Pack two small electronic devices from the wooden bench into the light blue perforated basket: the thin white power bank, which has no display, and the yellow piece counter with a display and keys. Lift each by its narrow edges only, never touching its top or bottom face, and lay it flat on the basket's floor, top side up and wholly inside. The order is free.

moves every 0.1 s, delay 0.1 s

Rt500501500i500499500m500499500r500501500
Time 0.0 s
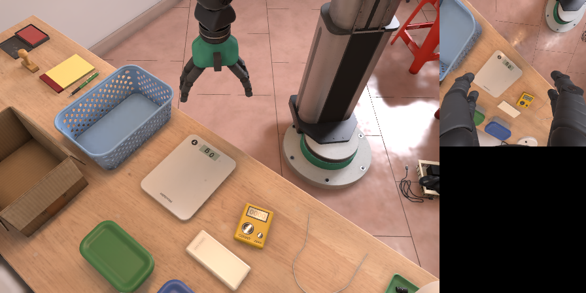C557 R498645384500600500599500510126t518426647i518574647m482574647r482426647e518584399

R501500497497506501500t500509500i500491500m500491500r500509500
R504500491493516502500t500512500i500488500m500488500r500512500
R507498486489526502500t500511500i500489500m500489500r500511500
R508497482486533501500t500508499i500490499m500490499r500510499
R509495480484536500500t500506500i500496500m500496500r500504500
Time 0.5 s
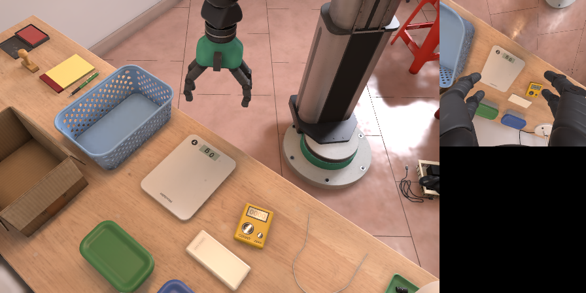C557 R500645379496599488598502481106t518439647i518561647m482561647r482439647e522584401

R509493479483536498500t500505500i500496500m500496500r500504500
R509492479482536496500t500499500i500498500m500498500r500502500
R509491479483536494500t500504501i500483500m500483500r500517500
R509490479484536491500t500501500i500497500m500497500r500503500
R509490478484535489500t500508500i500491500m500491500r500509500
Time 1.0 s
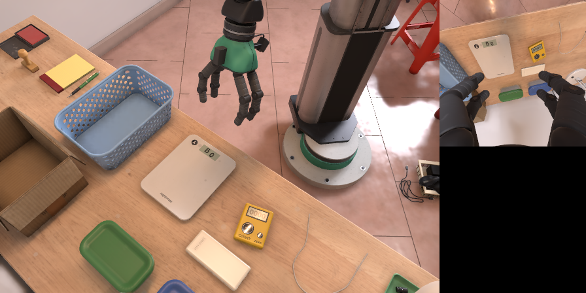C557 R504641367485592465563481425088t518445647i518549647m482549647r482451647e532584404

R509492478485535487500t500501500i500506500m500506500r500494500
R509493478486535485500
R509494477486535484500t500498500
R509494477487534483500
R509495477488534482500
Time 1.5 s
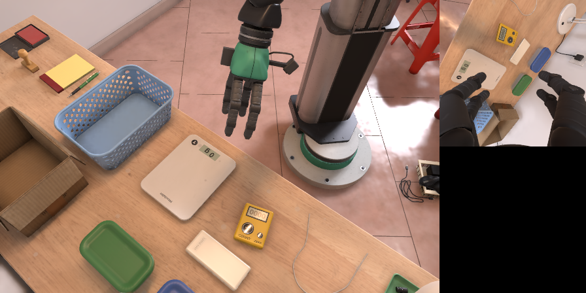C557 R509636354480585452496450413090t518447647i518553647m482553647r482447647e539584401

R509495476488534481500
R509496477488533480500
R509496477488533480500
R509497476489533480500
R509497476489532479500
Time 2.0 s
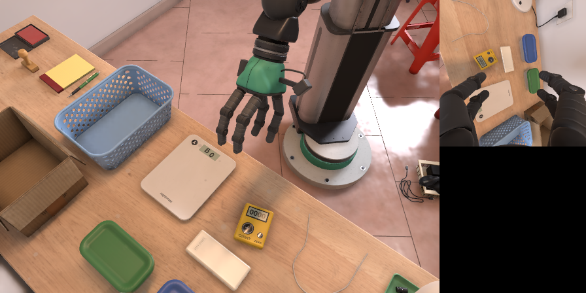C557 R514634341478581446431448450090t518447647i518553647m482553647r482447647e544584392

R509497477488532478500
R509497478488532478500
R509497477489532478500
R509496476489532478500
R507497480490527481500
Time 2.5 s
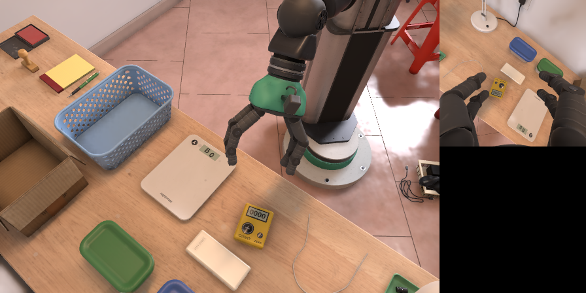C557 R519632328477579442403480512090t518447647i518553647m482553647r482447647e549584383

R506497485493519486500
R503498492496511491500
R501499497
R501500500499501499500
R501500500
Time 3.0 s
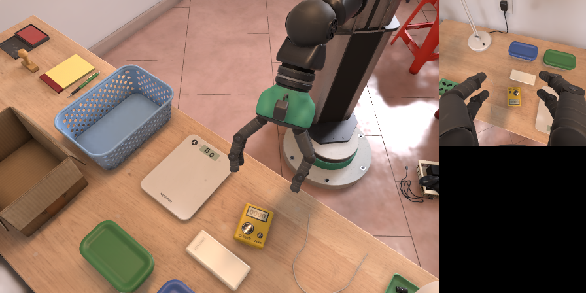C557 R520631322477577441407500537090t518447647i518553647m482553647r482447647e551584377

R500500500
hold
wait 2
R500501500
R500505500e500504499
R500510500e500510499
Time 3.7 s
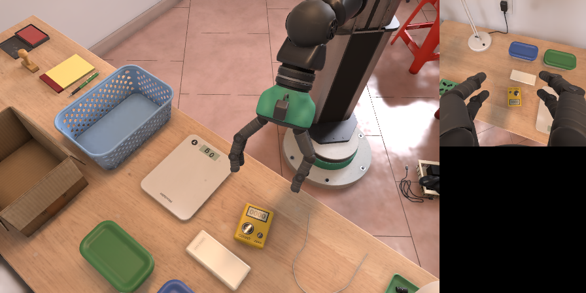C557 R521631322477577441407500537090t518447647i518553647m482553647r482447647e551584378

R500515500e500514500
R500518500e500518499
R500523500e500520498
R500526500e499522497
R500529500e499522496
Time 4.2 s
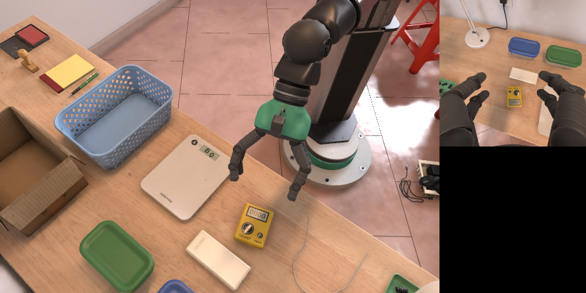C557 R521641322477577441407500537090t518447647i518553647m482553647r482447647e551592378

R500528500e499522497
R500526500e500522499
R500526500498500501500e500522499
R500526500e500522499
R500526500e500522499
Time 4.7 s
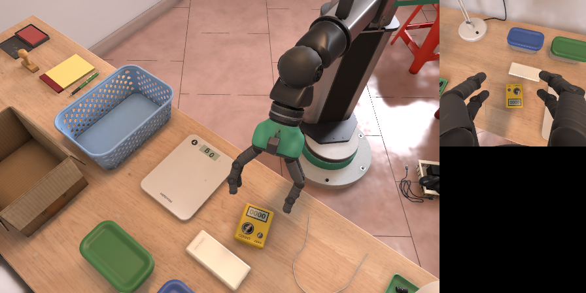C557 R521654322477578442407500537090t518447647i518553647m482553647r482447647e551605377

R500525500e500522500
R500525500e500522500
R500525500e500522499
R500525500e500522499
R500526500e500522499
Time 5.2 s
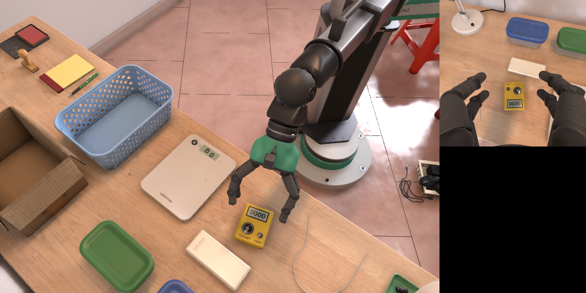C557 R521667322477578442407500537090t518447647i518553647m482553647r482447647e551617377

R500526500e500522499
R500526500e500522499
R500526500e500522499
R500525500e500522499
R500525500e500522500
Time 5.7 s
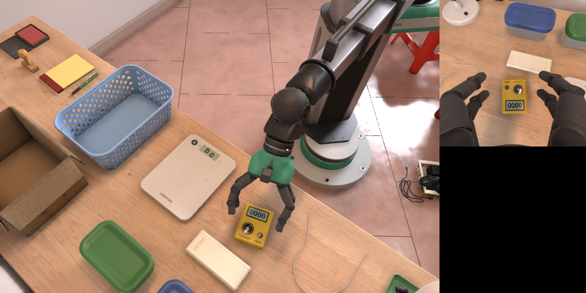C557 R521679322477578442407500537090t518447647i518553647m482553647r482447647e551630377

R500526500e500522499
R500526500e500522499
R500523500e500522501
R500519500e501522503
R500514500e501516502
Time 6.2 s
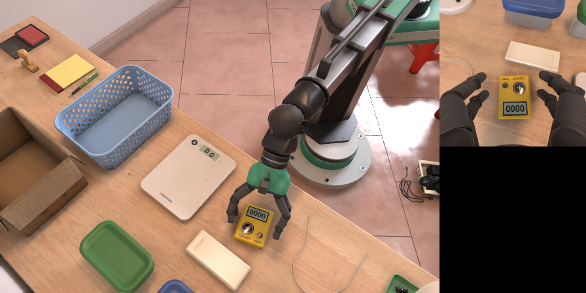C557 R521691322477578441407500537090t518447647i518553647m482553647r482447647e551642377

R500507500e500508501
R500502500
hold
R500500500
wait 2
R499508500506500498500
R498515500512500496500
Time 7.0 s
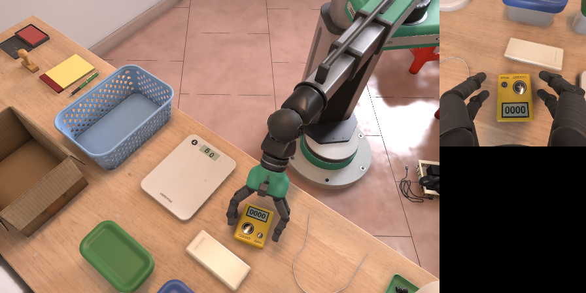C557 R521694322477577441407500537090t518447647i518553647m482553647r482447647e551647378

R497515500512500496500
R498510501508500497500
R500505501504500498500
R500502500
hold
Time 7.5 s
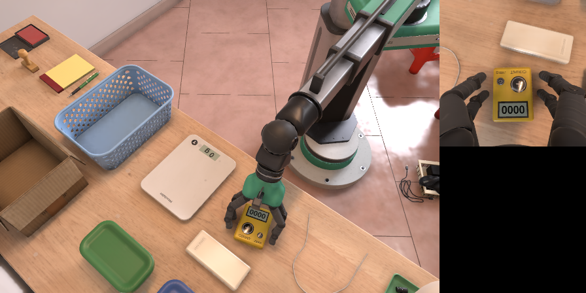C557 R520700323482587454407500537090t518447647i518553647m482553647r482447647e547647370

hold
hold
Rm500483500r500517500
Rm500482500r500518500
Rm500482500r500518500
Rm500483498r500518498
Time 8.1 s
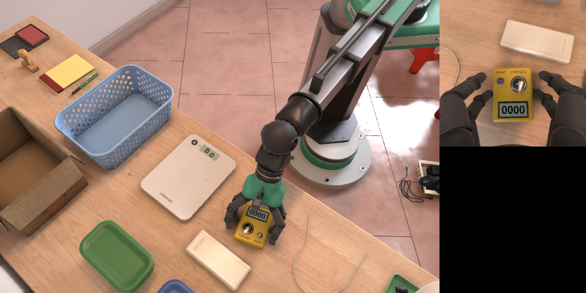C557 R520700323482587454407500537090t518447647i518553647m482544647r482456647e547647370

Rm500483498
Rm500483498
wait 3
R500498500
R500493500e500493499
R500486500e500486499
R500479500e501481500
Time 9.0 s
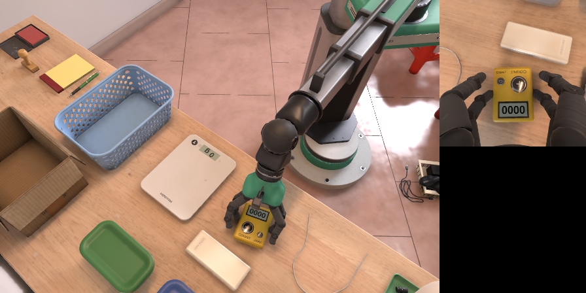C557 R520698323482587454407500537090t518447647i518553647m482543647r482457647e547646370

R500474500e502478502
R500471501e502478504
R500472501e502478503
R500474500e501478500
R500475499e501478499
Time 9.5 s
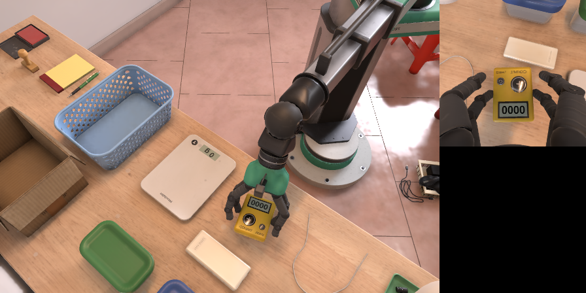C557 R520685323481586453407500537090t518447647i518553647m482543647r482457647e547634371

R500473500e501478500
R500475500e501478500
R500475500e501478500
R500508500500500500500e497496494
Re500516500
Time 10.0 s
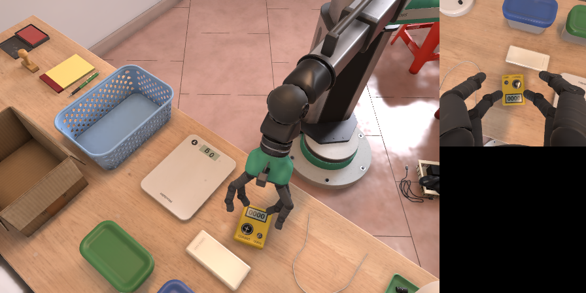C557 R520674323482587454407500537090t518447647i518553647m482527646r482474645e547621371

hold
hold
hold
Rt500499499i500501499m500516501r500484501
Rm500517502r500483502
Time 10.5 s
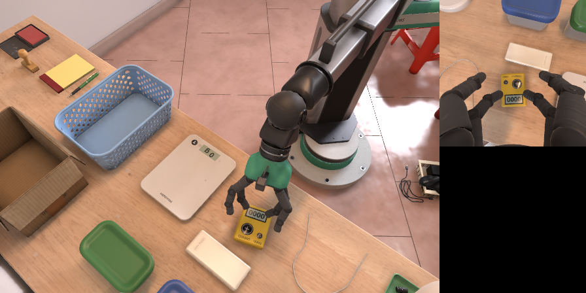C557 R520679323481586453407500537090t518447647i518553647m482527646r482474645e547626371

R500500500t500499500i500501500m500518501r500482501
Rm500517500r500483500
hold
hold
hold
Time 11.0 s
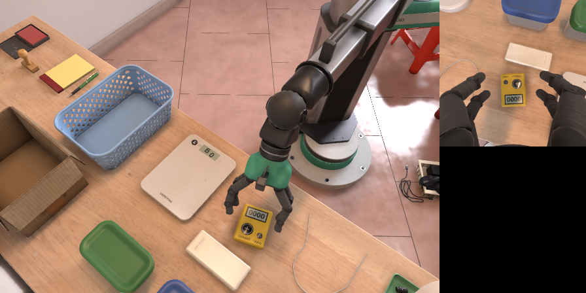C557 R520679323481586453407500537093t518445647i518554647m482552647r482448647e547626371

hold
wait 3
R500505500e500505501
R500512500e500513501
R500520500e500518499
R500526500e499521498
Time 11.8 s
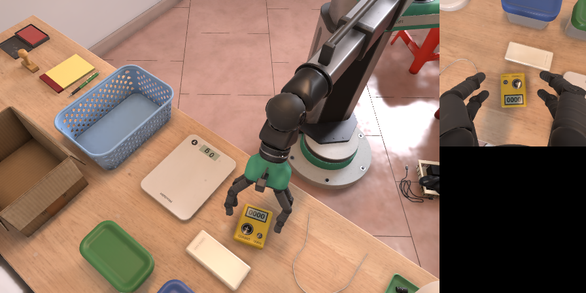C557 R520681323481586453407500537093t518446647i518554647m482554647r482446647e547628371

R500528500e499522497
R500527500e499522498
R500526500e500522499
R500525500e500522500
R500522500e501522502
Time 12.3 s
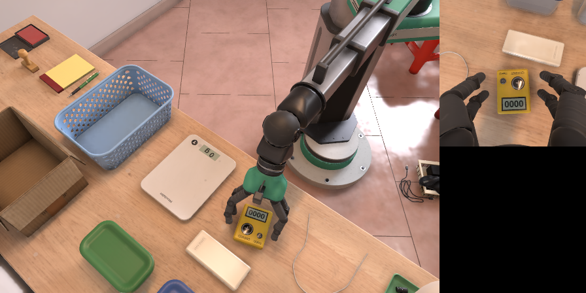C557 R520694323482587454407500537093t518446647i518554647m482554647r482446647e547640370

R500515500e501517503
hold
hold
hold
hold
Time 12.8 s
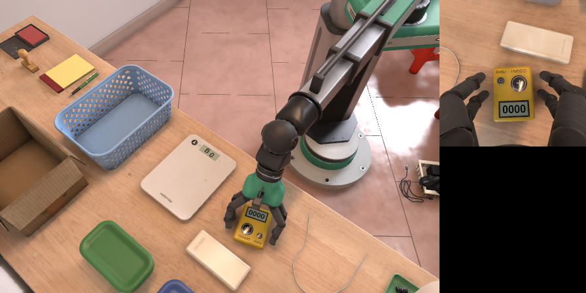C557 R520700323481586453407500537093t518446647i518554647m482554647r482446647e547647371

Rm500495500r500504500
Rm500482500r500518500
Rm500482500r500518500
Rm500483500r500517500
Rm500483499r500517499
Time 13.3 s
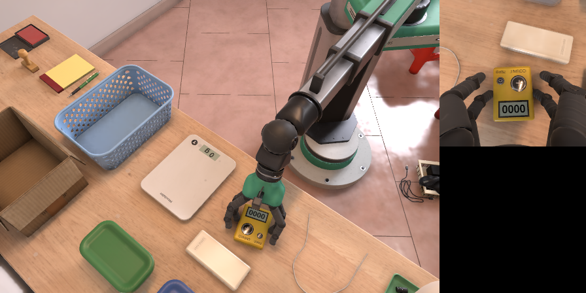C557 R520700323481586453407500537093t518445647i518554647m482543647r482457647e547647371

Rm500483498r500517498
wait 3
R500498500
R500493500e500493500
R500486500e500487500
R500479500e501481501
R500474500e501478503
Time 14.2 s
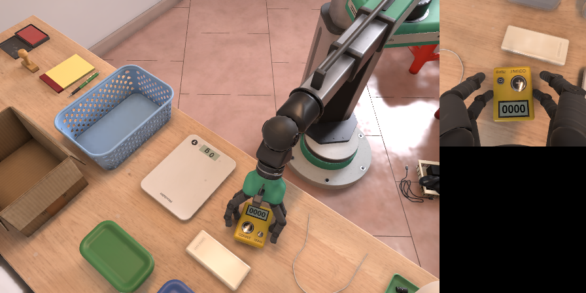C557 R520696323481586453407500537093t518445647i518554647m482543647r482457647e547644371

R500471500e502478504
R500472500e502478503
R500473500e501478502
R500473500e501478502
R500473500e501478501
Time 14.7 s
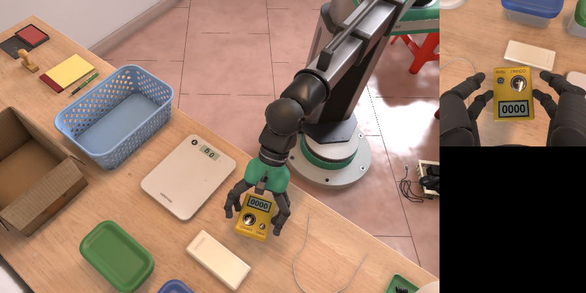C557 R520683323481585451407500537093t518445647i518554647m482543647r482457647e548632372

R500473500e501478501
R500473500e501478501
R500475500e500478500
R500479500e499478498
R500487500e499485497
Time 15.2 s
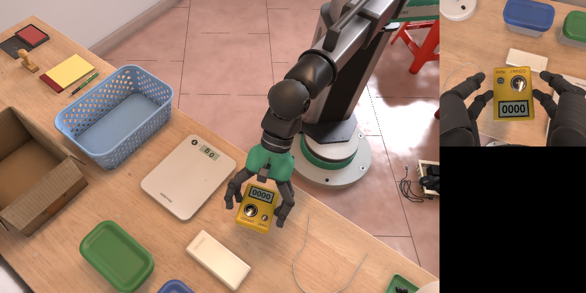C557 R520670323481585452407500537093t518445647i518554647m482543647r482457647e547619372

hold
hold
R491500511500506500500
R480499522500513500500
R472499530500518500500
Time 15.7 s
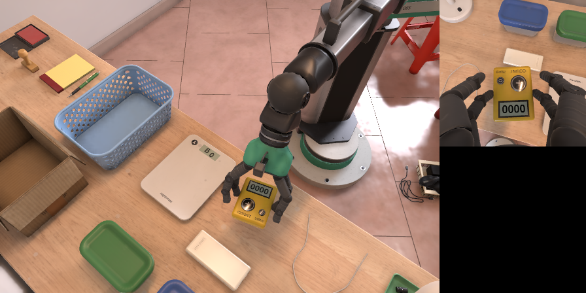C557 R517668326478586454410500543093t518445647i518554647m482543647r482457647e547615372

R467500534500521500500
R465500537500522500500
R465500537500522501500
R465500537500522501500
R465500537500523500500
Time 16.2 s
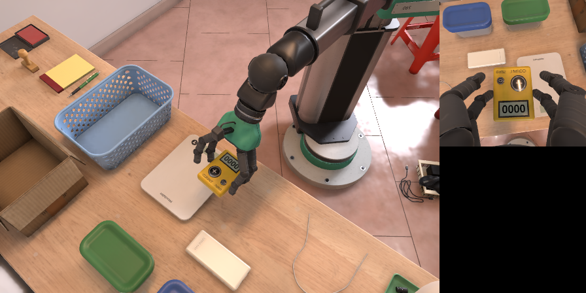C557 R498668345462586466433500574093t518445647i518554647m482543647r482457647e540615383

R465500536501523500500
R465500536501522500500
R465500536501522500500
R464500537500523500500
R464499536500523500500
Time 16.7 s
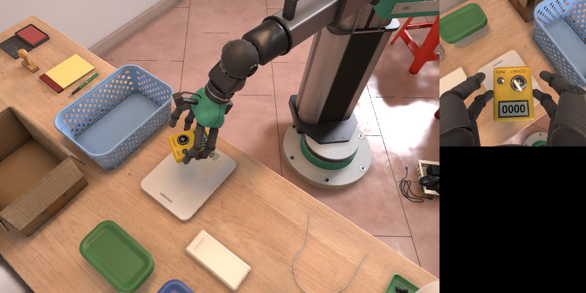C557 R479668366452586485470500595093t518445647i518554647m482543647r482457647e529615391

R464499536501522500500
R465500536501522501500
R465500536501522501500
R464500536501522500500
R464499536500522500500
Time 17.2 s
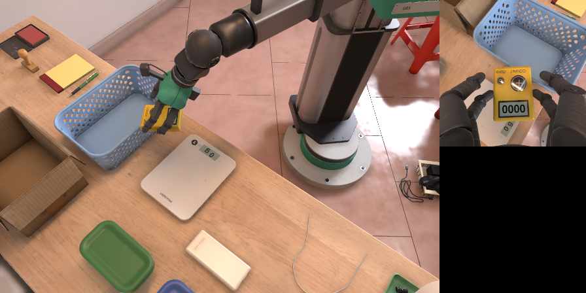C557 R459668387449586506512500599093t518445647i518554647m482543647r482457647e513615397

R464499536500523500500
R464499536500523500500
R463500536501522500500
R465500535501521500500
R473500528500517500500
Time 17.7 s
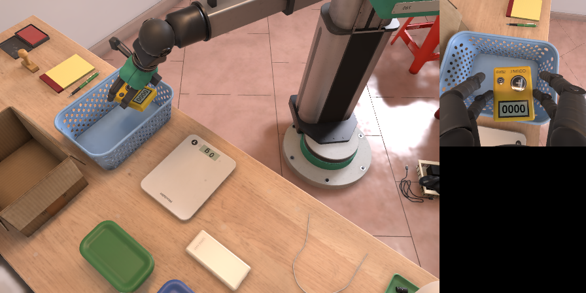C557 R440668408457586527552500585093t518445647i518554647m482543647r482457647e490615404

R481500519500512500500
R491499509
R497500503501502500500
hold
hold
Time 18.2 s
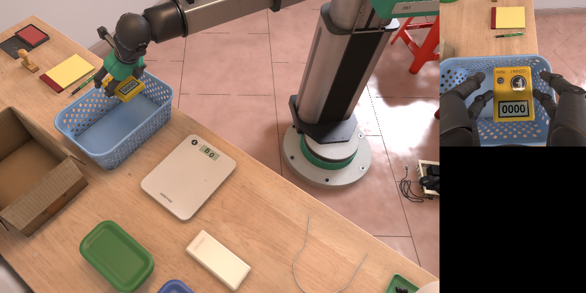C557 R433668416462586533565500576093t518445647i518554647m482543647r482457647e479615407

hold
R500501500
R500507500e502507501
R500514500e501514501
R500521500e500519501
R500526500e499522502
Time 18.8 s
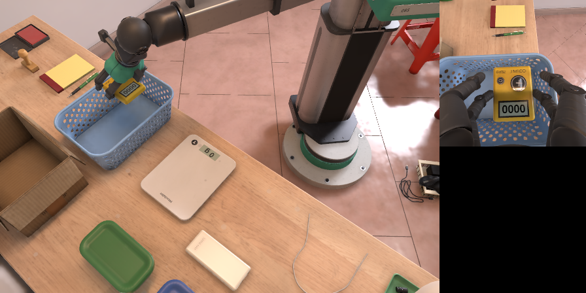C557 R433671416461586533565499576093t518445647i518554647m482543647r482457647e479618407

R500529500e498522503
R500528500e499522502
R501525500e501522501
R501525500e501522500
R500526500e500522501
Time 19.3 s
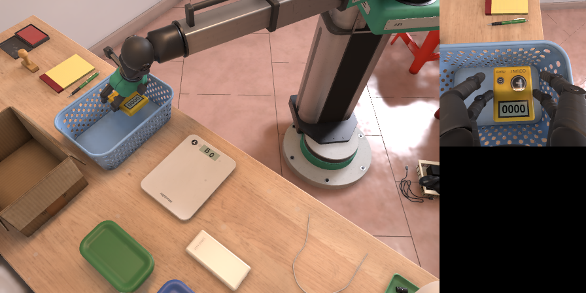C557 R433684416463587532565500576093t518445647i518554647m482543647r482457647e478631407

R500526500e499522501
R500526500e500522501
R500523500e501522500
R500519500e503521498
R500511499e503513499
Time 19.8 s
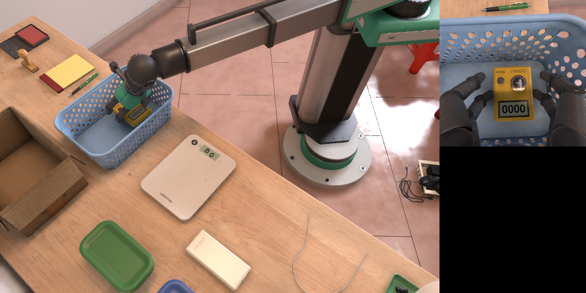C557 R433697416462587533565499576093t518445647i518554647m482543647r482457647e478643407

hold
hold
R500500500
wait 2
Rm500513500r500487500
Rm500517499r500483499
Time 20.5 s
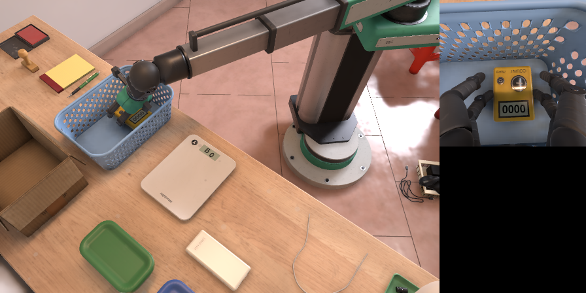C557 R433699416461586533565500576093t518445647i518554647m482543647r482457647e479646407

Rm500518498r500482498
Rm500508499r500492499
Rm500497500r500502500
Rm500493501r500506501
hold
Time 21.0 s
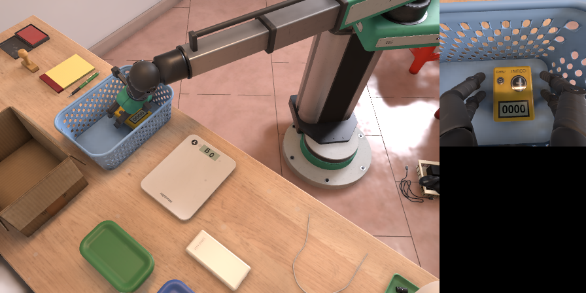C557 R433699416461586533565499576093t518446647i518554647m482559646r482442646e479646407

Rm500497500
Rr500502500
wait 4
R500496500e501496501
R500490500e501490501
R500482500e501483501
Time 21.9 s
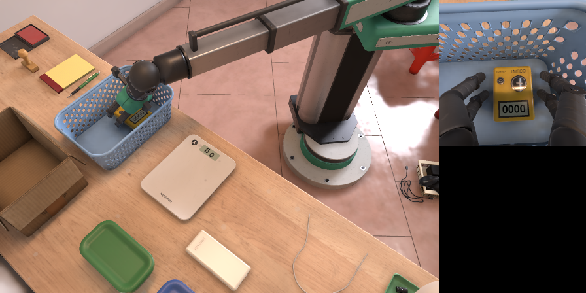C557 R433699416461586533565499576093t518446647i518554647m482553647r482447647e479646407

R500476500e502479500
R500471500e504478499
R500472500e503478499
R500474500e502478500
R500474500e501478501
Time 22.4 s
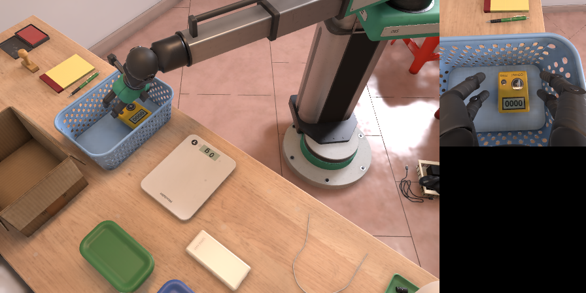C557 R433687416460585534565499576093t518446647i518554647m482553647r482447647e479635406

R500474500e501478501
R500474500e502478500
R500474500e501478500
R500475500e501478501
R500479500e499478502
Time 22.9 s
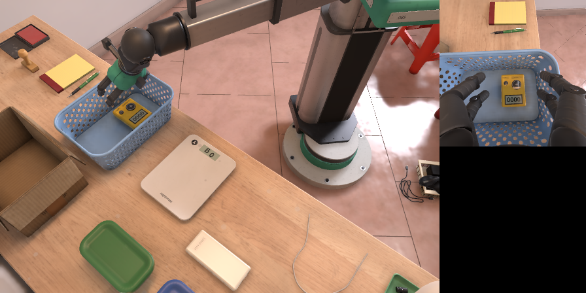C557 R433674416460585534565499576093t518446647i518554647m482553647r482447647e479622406

R500486500e498484503
hold
R500500500
hold
hold
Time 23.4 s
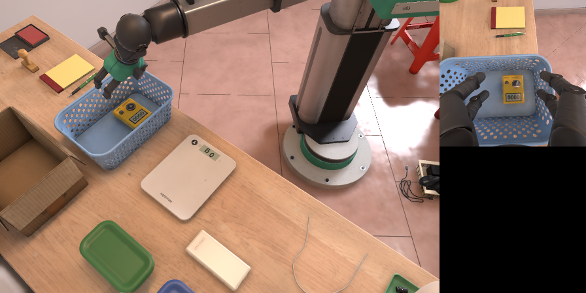C557 R433668416461586533565499576093t518446647i518554647m482553647r482447647e479616407

R508499488500489501500t500501500i500499500m500499500r500501500
R517499475500478501500t500505500i500496500m500496500r500504500
R525498465500470501500
R527499459500465501500i500496500
R529498457500463501500t500505500i500491500m500490500r500510500
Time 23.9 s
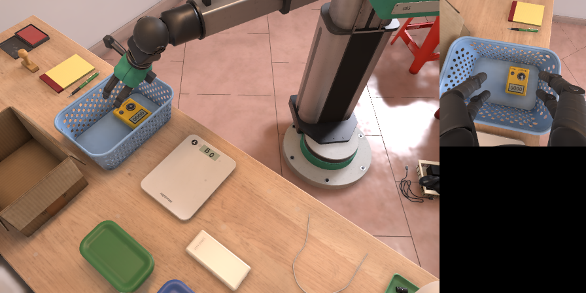C557 R439668406453585521541500591086t518449647i518552647m482550647r482450647e490616405

R529498457500463501500t500500499i500498500m500499500r500501500
R528499457499463501500t500504500i500491500m500492500r500508500
R527499457499463501500t500499500i500503500m500504500r500496500
R527499457499462501500t500499500r500496500
R527499457499462501500
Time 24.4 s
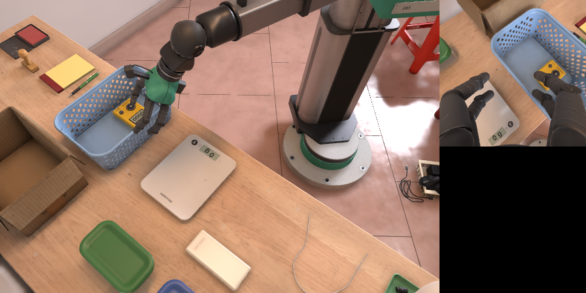C557 R454667381448584485472500596075t518453647i518544647m482544647r482456647e507615403

R526499456498462501500
R526499456498462501500
R526498456498462500500
R526498456498463500500
R526498455499463500500
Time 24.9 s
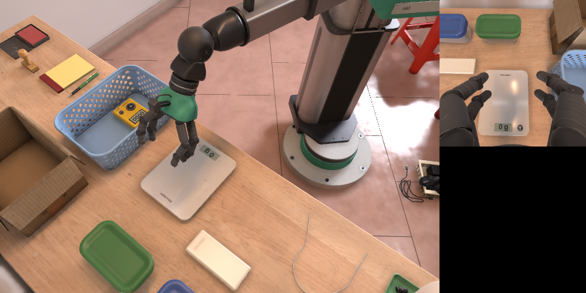C557 R469666356469583453416500554082t518451646i518549647m482548647r482451647e509616399

R526498455499462499500
R525498455498462499500
R525498454498462499500
R525499454499462499500
R525499453499462498500
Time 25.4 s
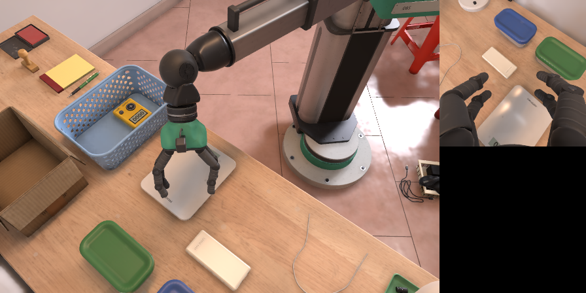C557 R484665330507582443401499487082t518451646i518549647m482548647r482451647e500615381

R525498453499462498500
R525498455499464498500
R520498465499471499500
R514498476499480499500
R507499488499490499500
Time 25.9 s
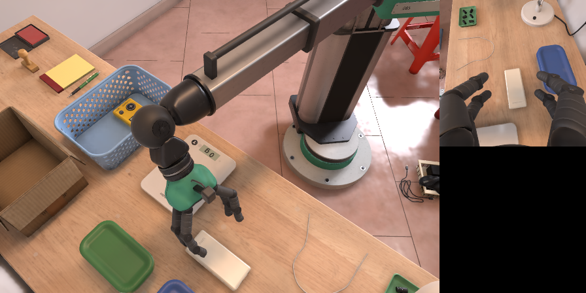C557 R498665307543580459430500428082t518451646i518549647m482548647r482451647e490615349

hold
hold
hold
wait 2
R500504500e500503499
R500510500e500510499
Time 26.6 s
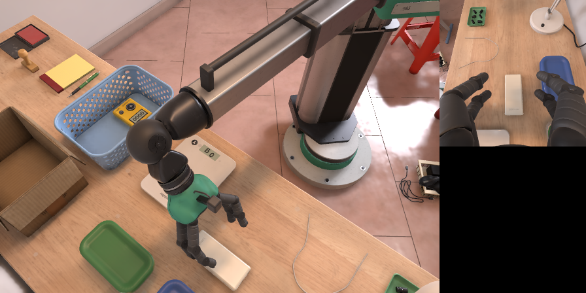C557 R500665304547580462437500422082t518451646i518549647m482548647r482451647e490616344

R500518500e500517499
R500524500e501521498
R500529500e502522497
R500529500e502522497
R500526500e500522498
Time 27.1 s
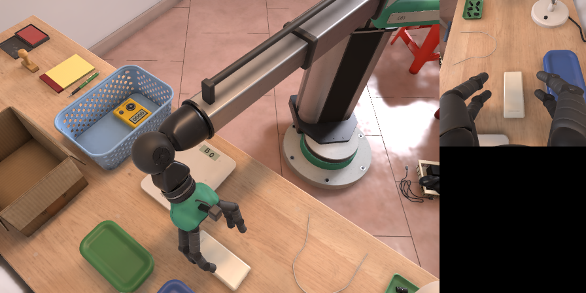C557 R500674304546581463437500422082t518451646i518549647m482548647r482451647e490625344

R499525500499500498500e499522499
R499526500e500522499
R500527500e501522499
R501526500e501522499
R500524500e500522500
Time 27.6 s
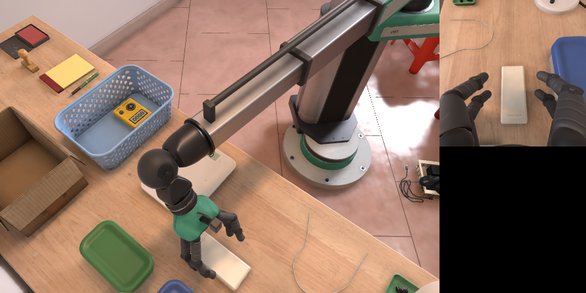C557 R500687304546581463437501422082t518451646i518549647m482548647r482451647e490637344

R500520500e497522502
R500512500e498515502
R500504500
hold
hold
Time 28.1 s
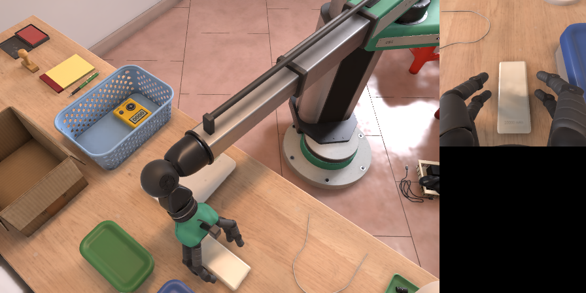C557 R500695304547580462437501422082t518451646i518549647m482548647r482451647e489646344

hold
R501507499504500505500
R502514498507500510500
R502513498507500510500
R501508499505500507500
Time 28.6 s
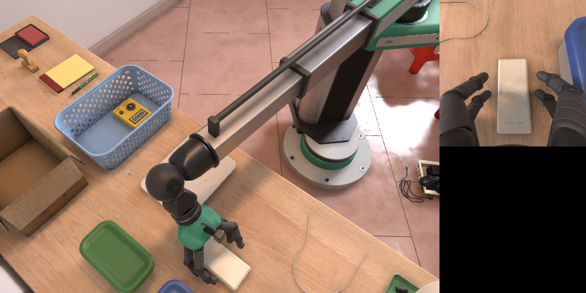C557 R501698304541585467437500422082t518451646i518549647m482548647r482451647e493646341

R501504499
hold
hold
hold
hold
Rm500484500r500516500
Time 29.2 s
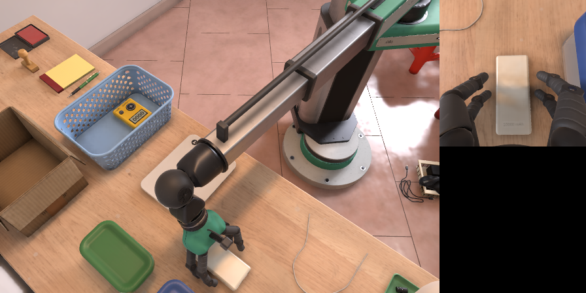C557 R501701303536589471437500422082t518451646i518549647m482548647r482451647e496646339

hold
Rm500485500r500516500
Rm500485499r500515499
Rm500484498r500516498
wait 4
R500499500
R500494500e500494500
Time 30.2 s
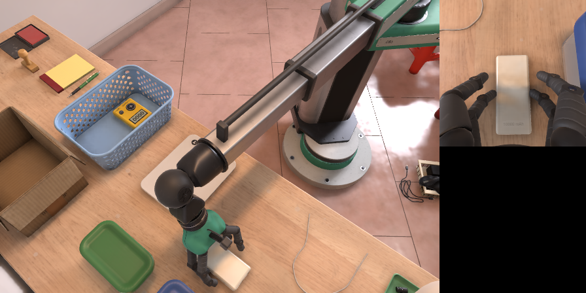C557 R501700303536589471437500422082t518451646i518549647m482538647r482461647e496646339

R500486500e500486500
R500479500e499480501
R500473501e497478502
R500471501e496478503
R500471500e498478502
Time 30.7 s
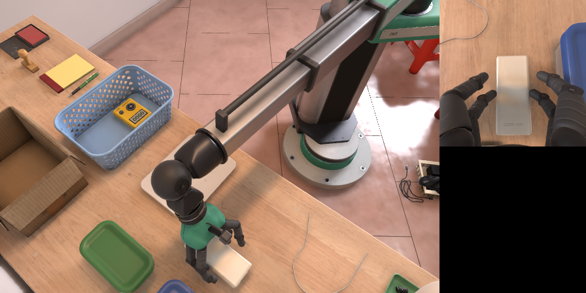C557 R501691304537588470437500422082t518451646i518549647m482538647r482461647e496638340

R500472499e499478500
R500474500e500478500
R500473501e500478500
R500474500e500478500
R500474500e500478500
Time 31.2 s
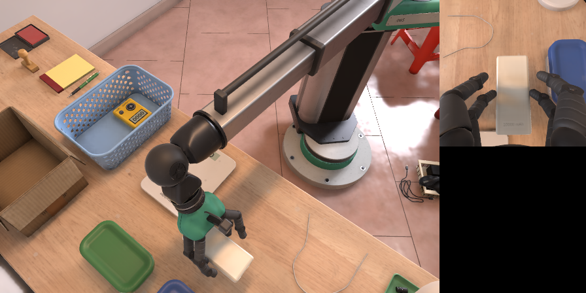C557 R501678304537588470437500422082t518451646i518549647m482538647r482461647e495626340

R500475500e501478500
R500478500e502478499
R500485500e502484498
hold
hold
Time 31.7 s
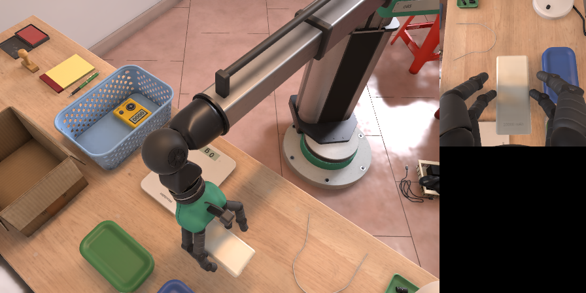C557 R501668303536589471437500422082t518451646i518549647m482538647r482461647e496614339

hold
hold
R499499502500501500500
R493499508500507500500
R487499515500515500500
R482500523500521500500
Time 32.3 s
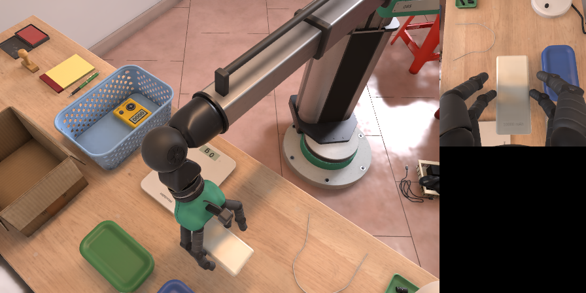C557 R499668305535589469434500425082t518451646i518549647m482538647r482461647e496614341

R478500526500525501500
R476500528500527501500
R476500528500528500500
R476500528500528500500
R477500527500527500500
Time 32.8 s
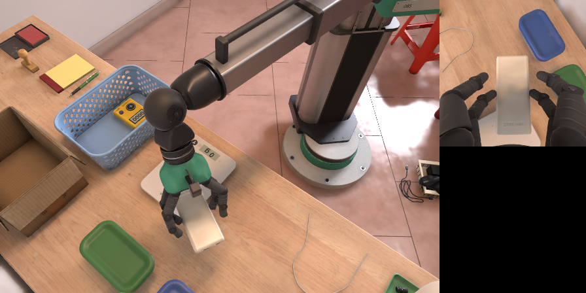C557 R487668318517589457407500464082t518451646i518549647m482538647r482461647e496614361

R477500527500527500500
R476501527500527501500
R477501527500527501500
R477500527500527500500
R477499526500527500500
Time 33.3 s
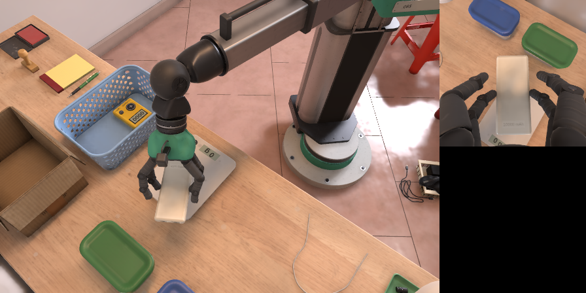C557 R474669333493589454401500515082t518451646i518549647m482538647r482461647e498614377

R477500526500527500500
R477500526501527500500
R476500526501527500500
R476500526500527500500
R476499526500527500500
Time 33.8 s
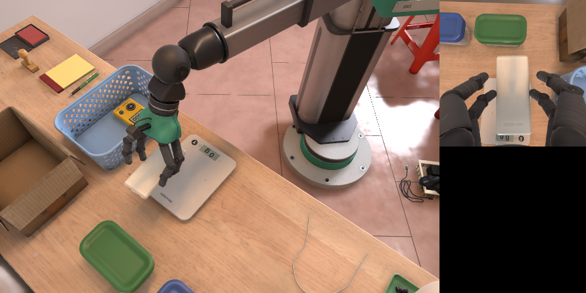C557 R460669348472589463421500562082t518451646i518549647m482538647r482461647e498614385

R476499526501528501500
R476500525501528501500
R477500525500527500500
R476500526500527500500
R476500526500527500500
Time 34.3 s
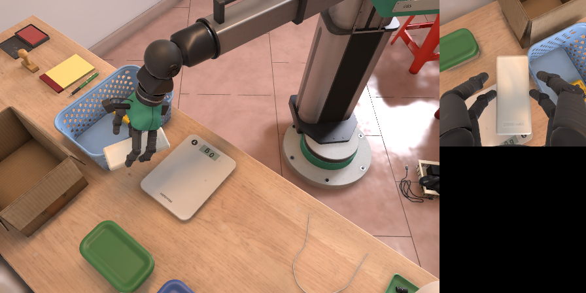C557 R446668363457589482462500593082t518451646i518549647m482538647r482461647e493614388

R476500525500527500500
R476500525501527500500
R475500525501528500500
R475500526500528500500
R475500526500527500500
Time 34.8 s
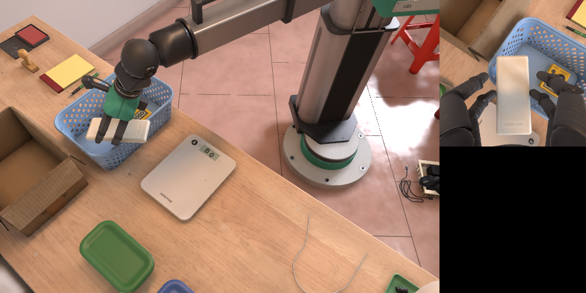C557 R433668378454589506513500599082t518451646i518549647m482538647r482461647e482614388

R475500525500527500500
R476500524501526500500
R480500520501521500500
R487500513500514500500
R494500506500507500500
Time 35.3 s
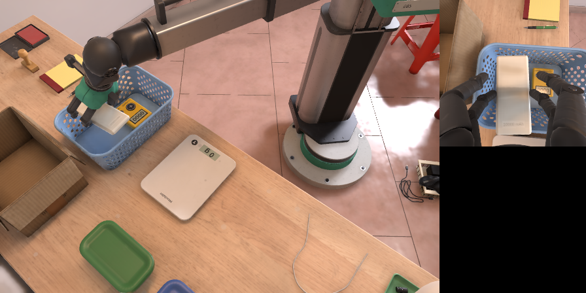C557 R420668392463589527558500582082t518451646i518549647m482538647r482461647e465614388

hold
hold
hold
hold
R500502500
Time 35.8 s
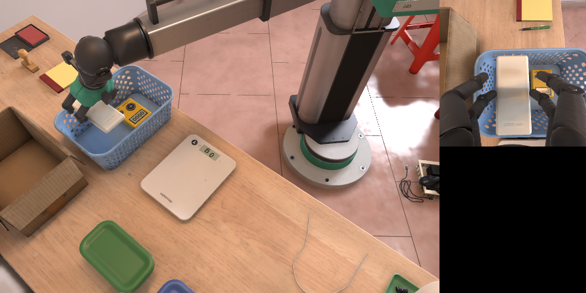C557 R419668394464589529563500578082t518451646i518549647m482538647r482461647e462614388

R500507500e501508499
R500514500e501514499
R501520500e500519500
R501526500e498522501
R500527500e497522501
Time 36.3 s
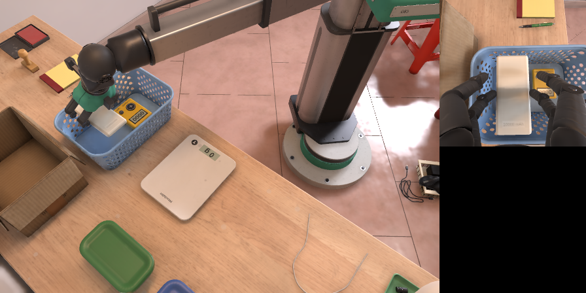C557 R419674394464589529563500578082t518451646i518549647m482538647r482461647e462619388

R500527500e498522501
R500526500e499522500
R500526500e499521500
R500525500e500522500
R500525500e500522500
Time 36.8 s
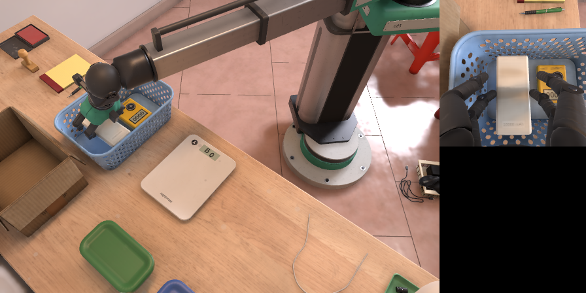C557 R419687394465589528563500578082t518451646i518549647m482538647r482461647e462632389

R500526500e500522500
R500524500e500522499
R501518500e503521498
R501510500e502512498
Re500504499
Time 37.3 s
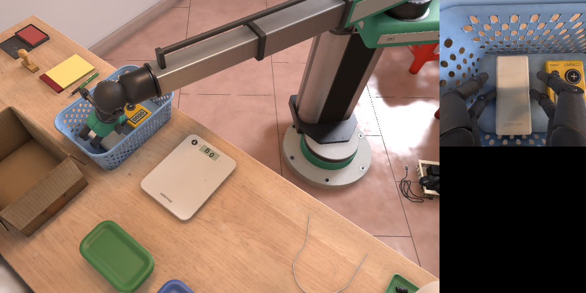C557 R419699394464589529563500578082t518451646i518549647m482538647r482461647e462644388

hold
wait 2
Rm500512500r500488500
Rm500518499r500482499
Rm500518499r500482499
Rm500510499r500490499
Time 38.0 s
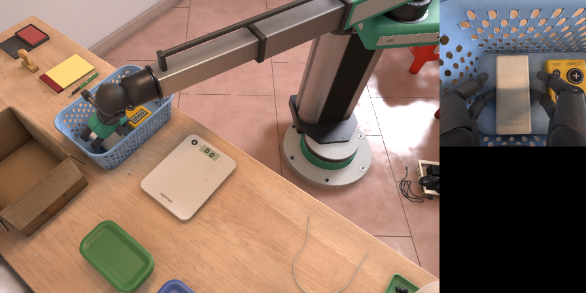C557 R419699394464589529563500578082t518451646i518549647m482546648r482454648e462645388

Rm500499500r500502500
Rm500494500r500506500
hold
hold
hold
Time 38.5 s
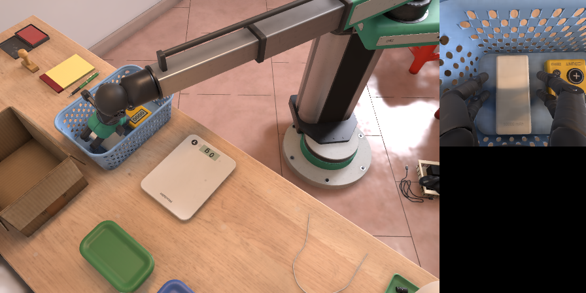C557 R419699394464589529563500578082t518451646i518549647m482551647r482449647e462645388

R500499500r500501500
R500494500e500495499
R500488500e500488499
R500481500e500482499
R500476500e501479499
R500471500e503478497
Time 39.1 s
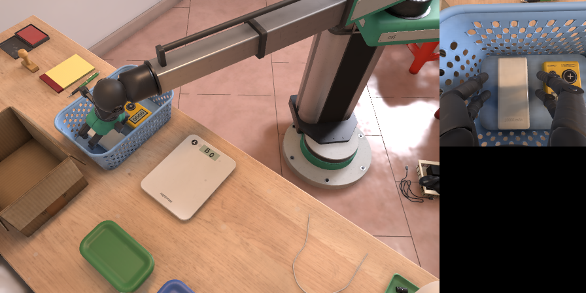C557 R419695394464589529563500578082t518451646i518549647m482550647r482450647e462640388

R500472500e503478498
R500473500e501478498
R500474500e500478499
R500473500e501478499
R500473500e501478499
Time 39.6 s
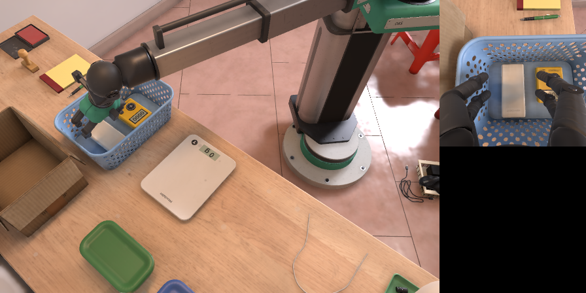C557 R419681394463588530563500578082t518451646i518549647m482550647r482450647e463627388

R500474500e500478499
R500474500e500478499
R500474500e500478499
R500474500e500478499
R500476500e499478500
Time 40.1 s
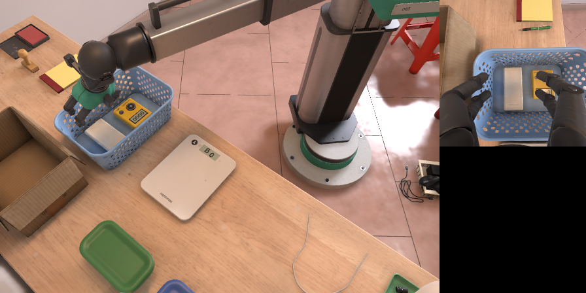C557 R419669394463588530563500578082t518451646i518549647m482550647r482450647e463615388

R500480500e497479502
R500488500e498487501
hold
hold
hold
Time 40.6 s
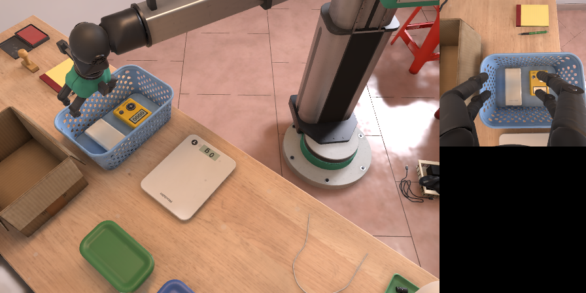C557 R419661394464589529563500578082t518451646i518549647m482550647r482450647e462606388

hold
hold
hold
hold
hold
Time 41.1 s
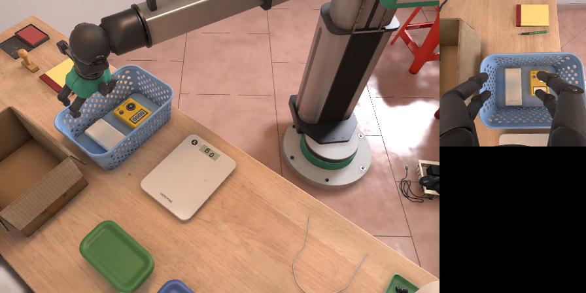C557 R419661394464589529563500578082t518451646i518549647m482550647r482450647e462607388

hold
hold
hold
hold
hold
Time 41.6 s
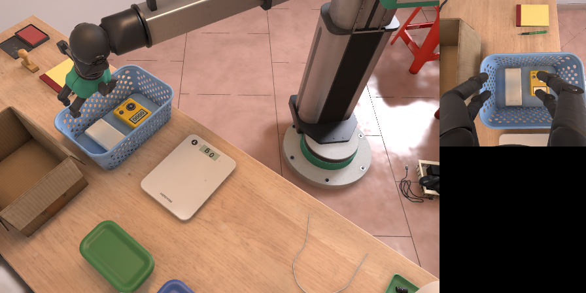C557 R419661394464589529563500578082t518451646i518549647m482550647r482450647e462607388

done
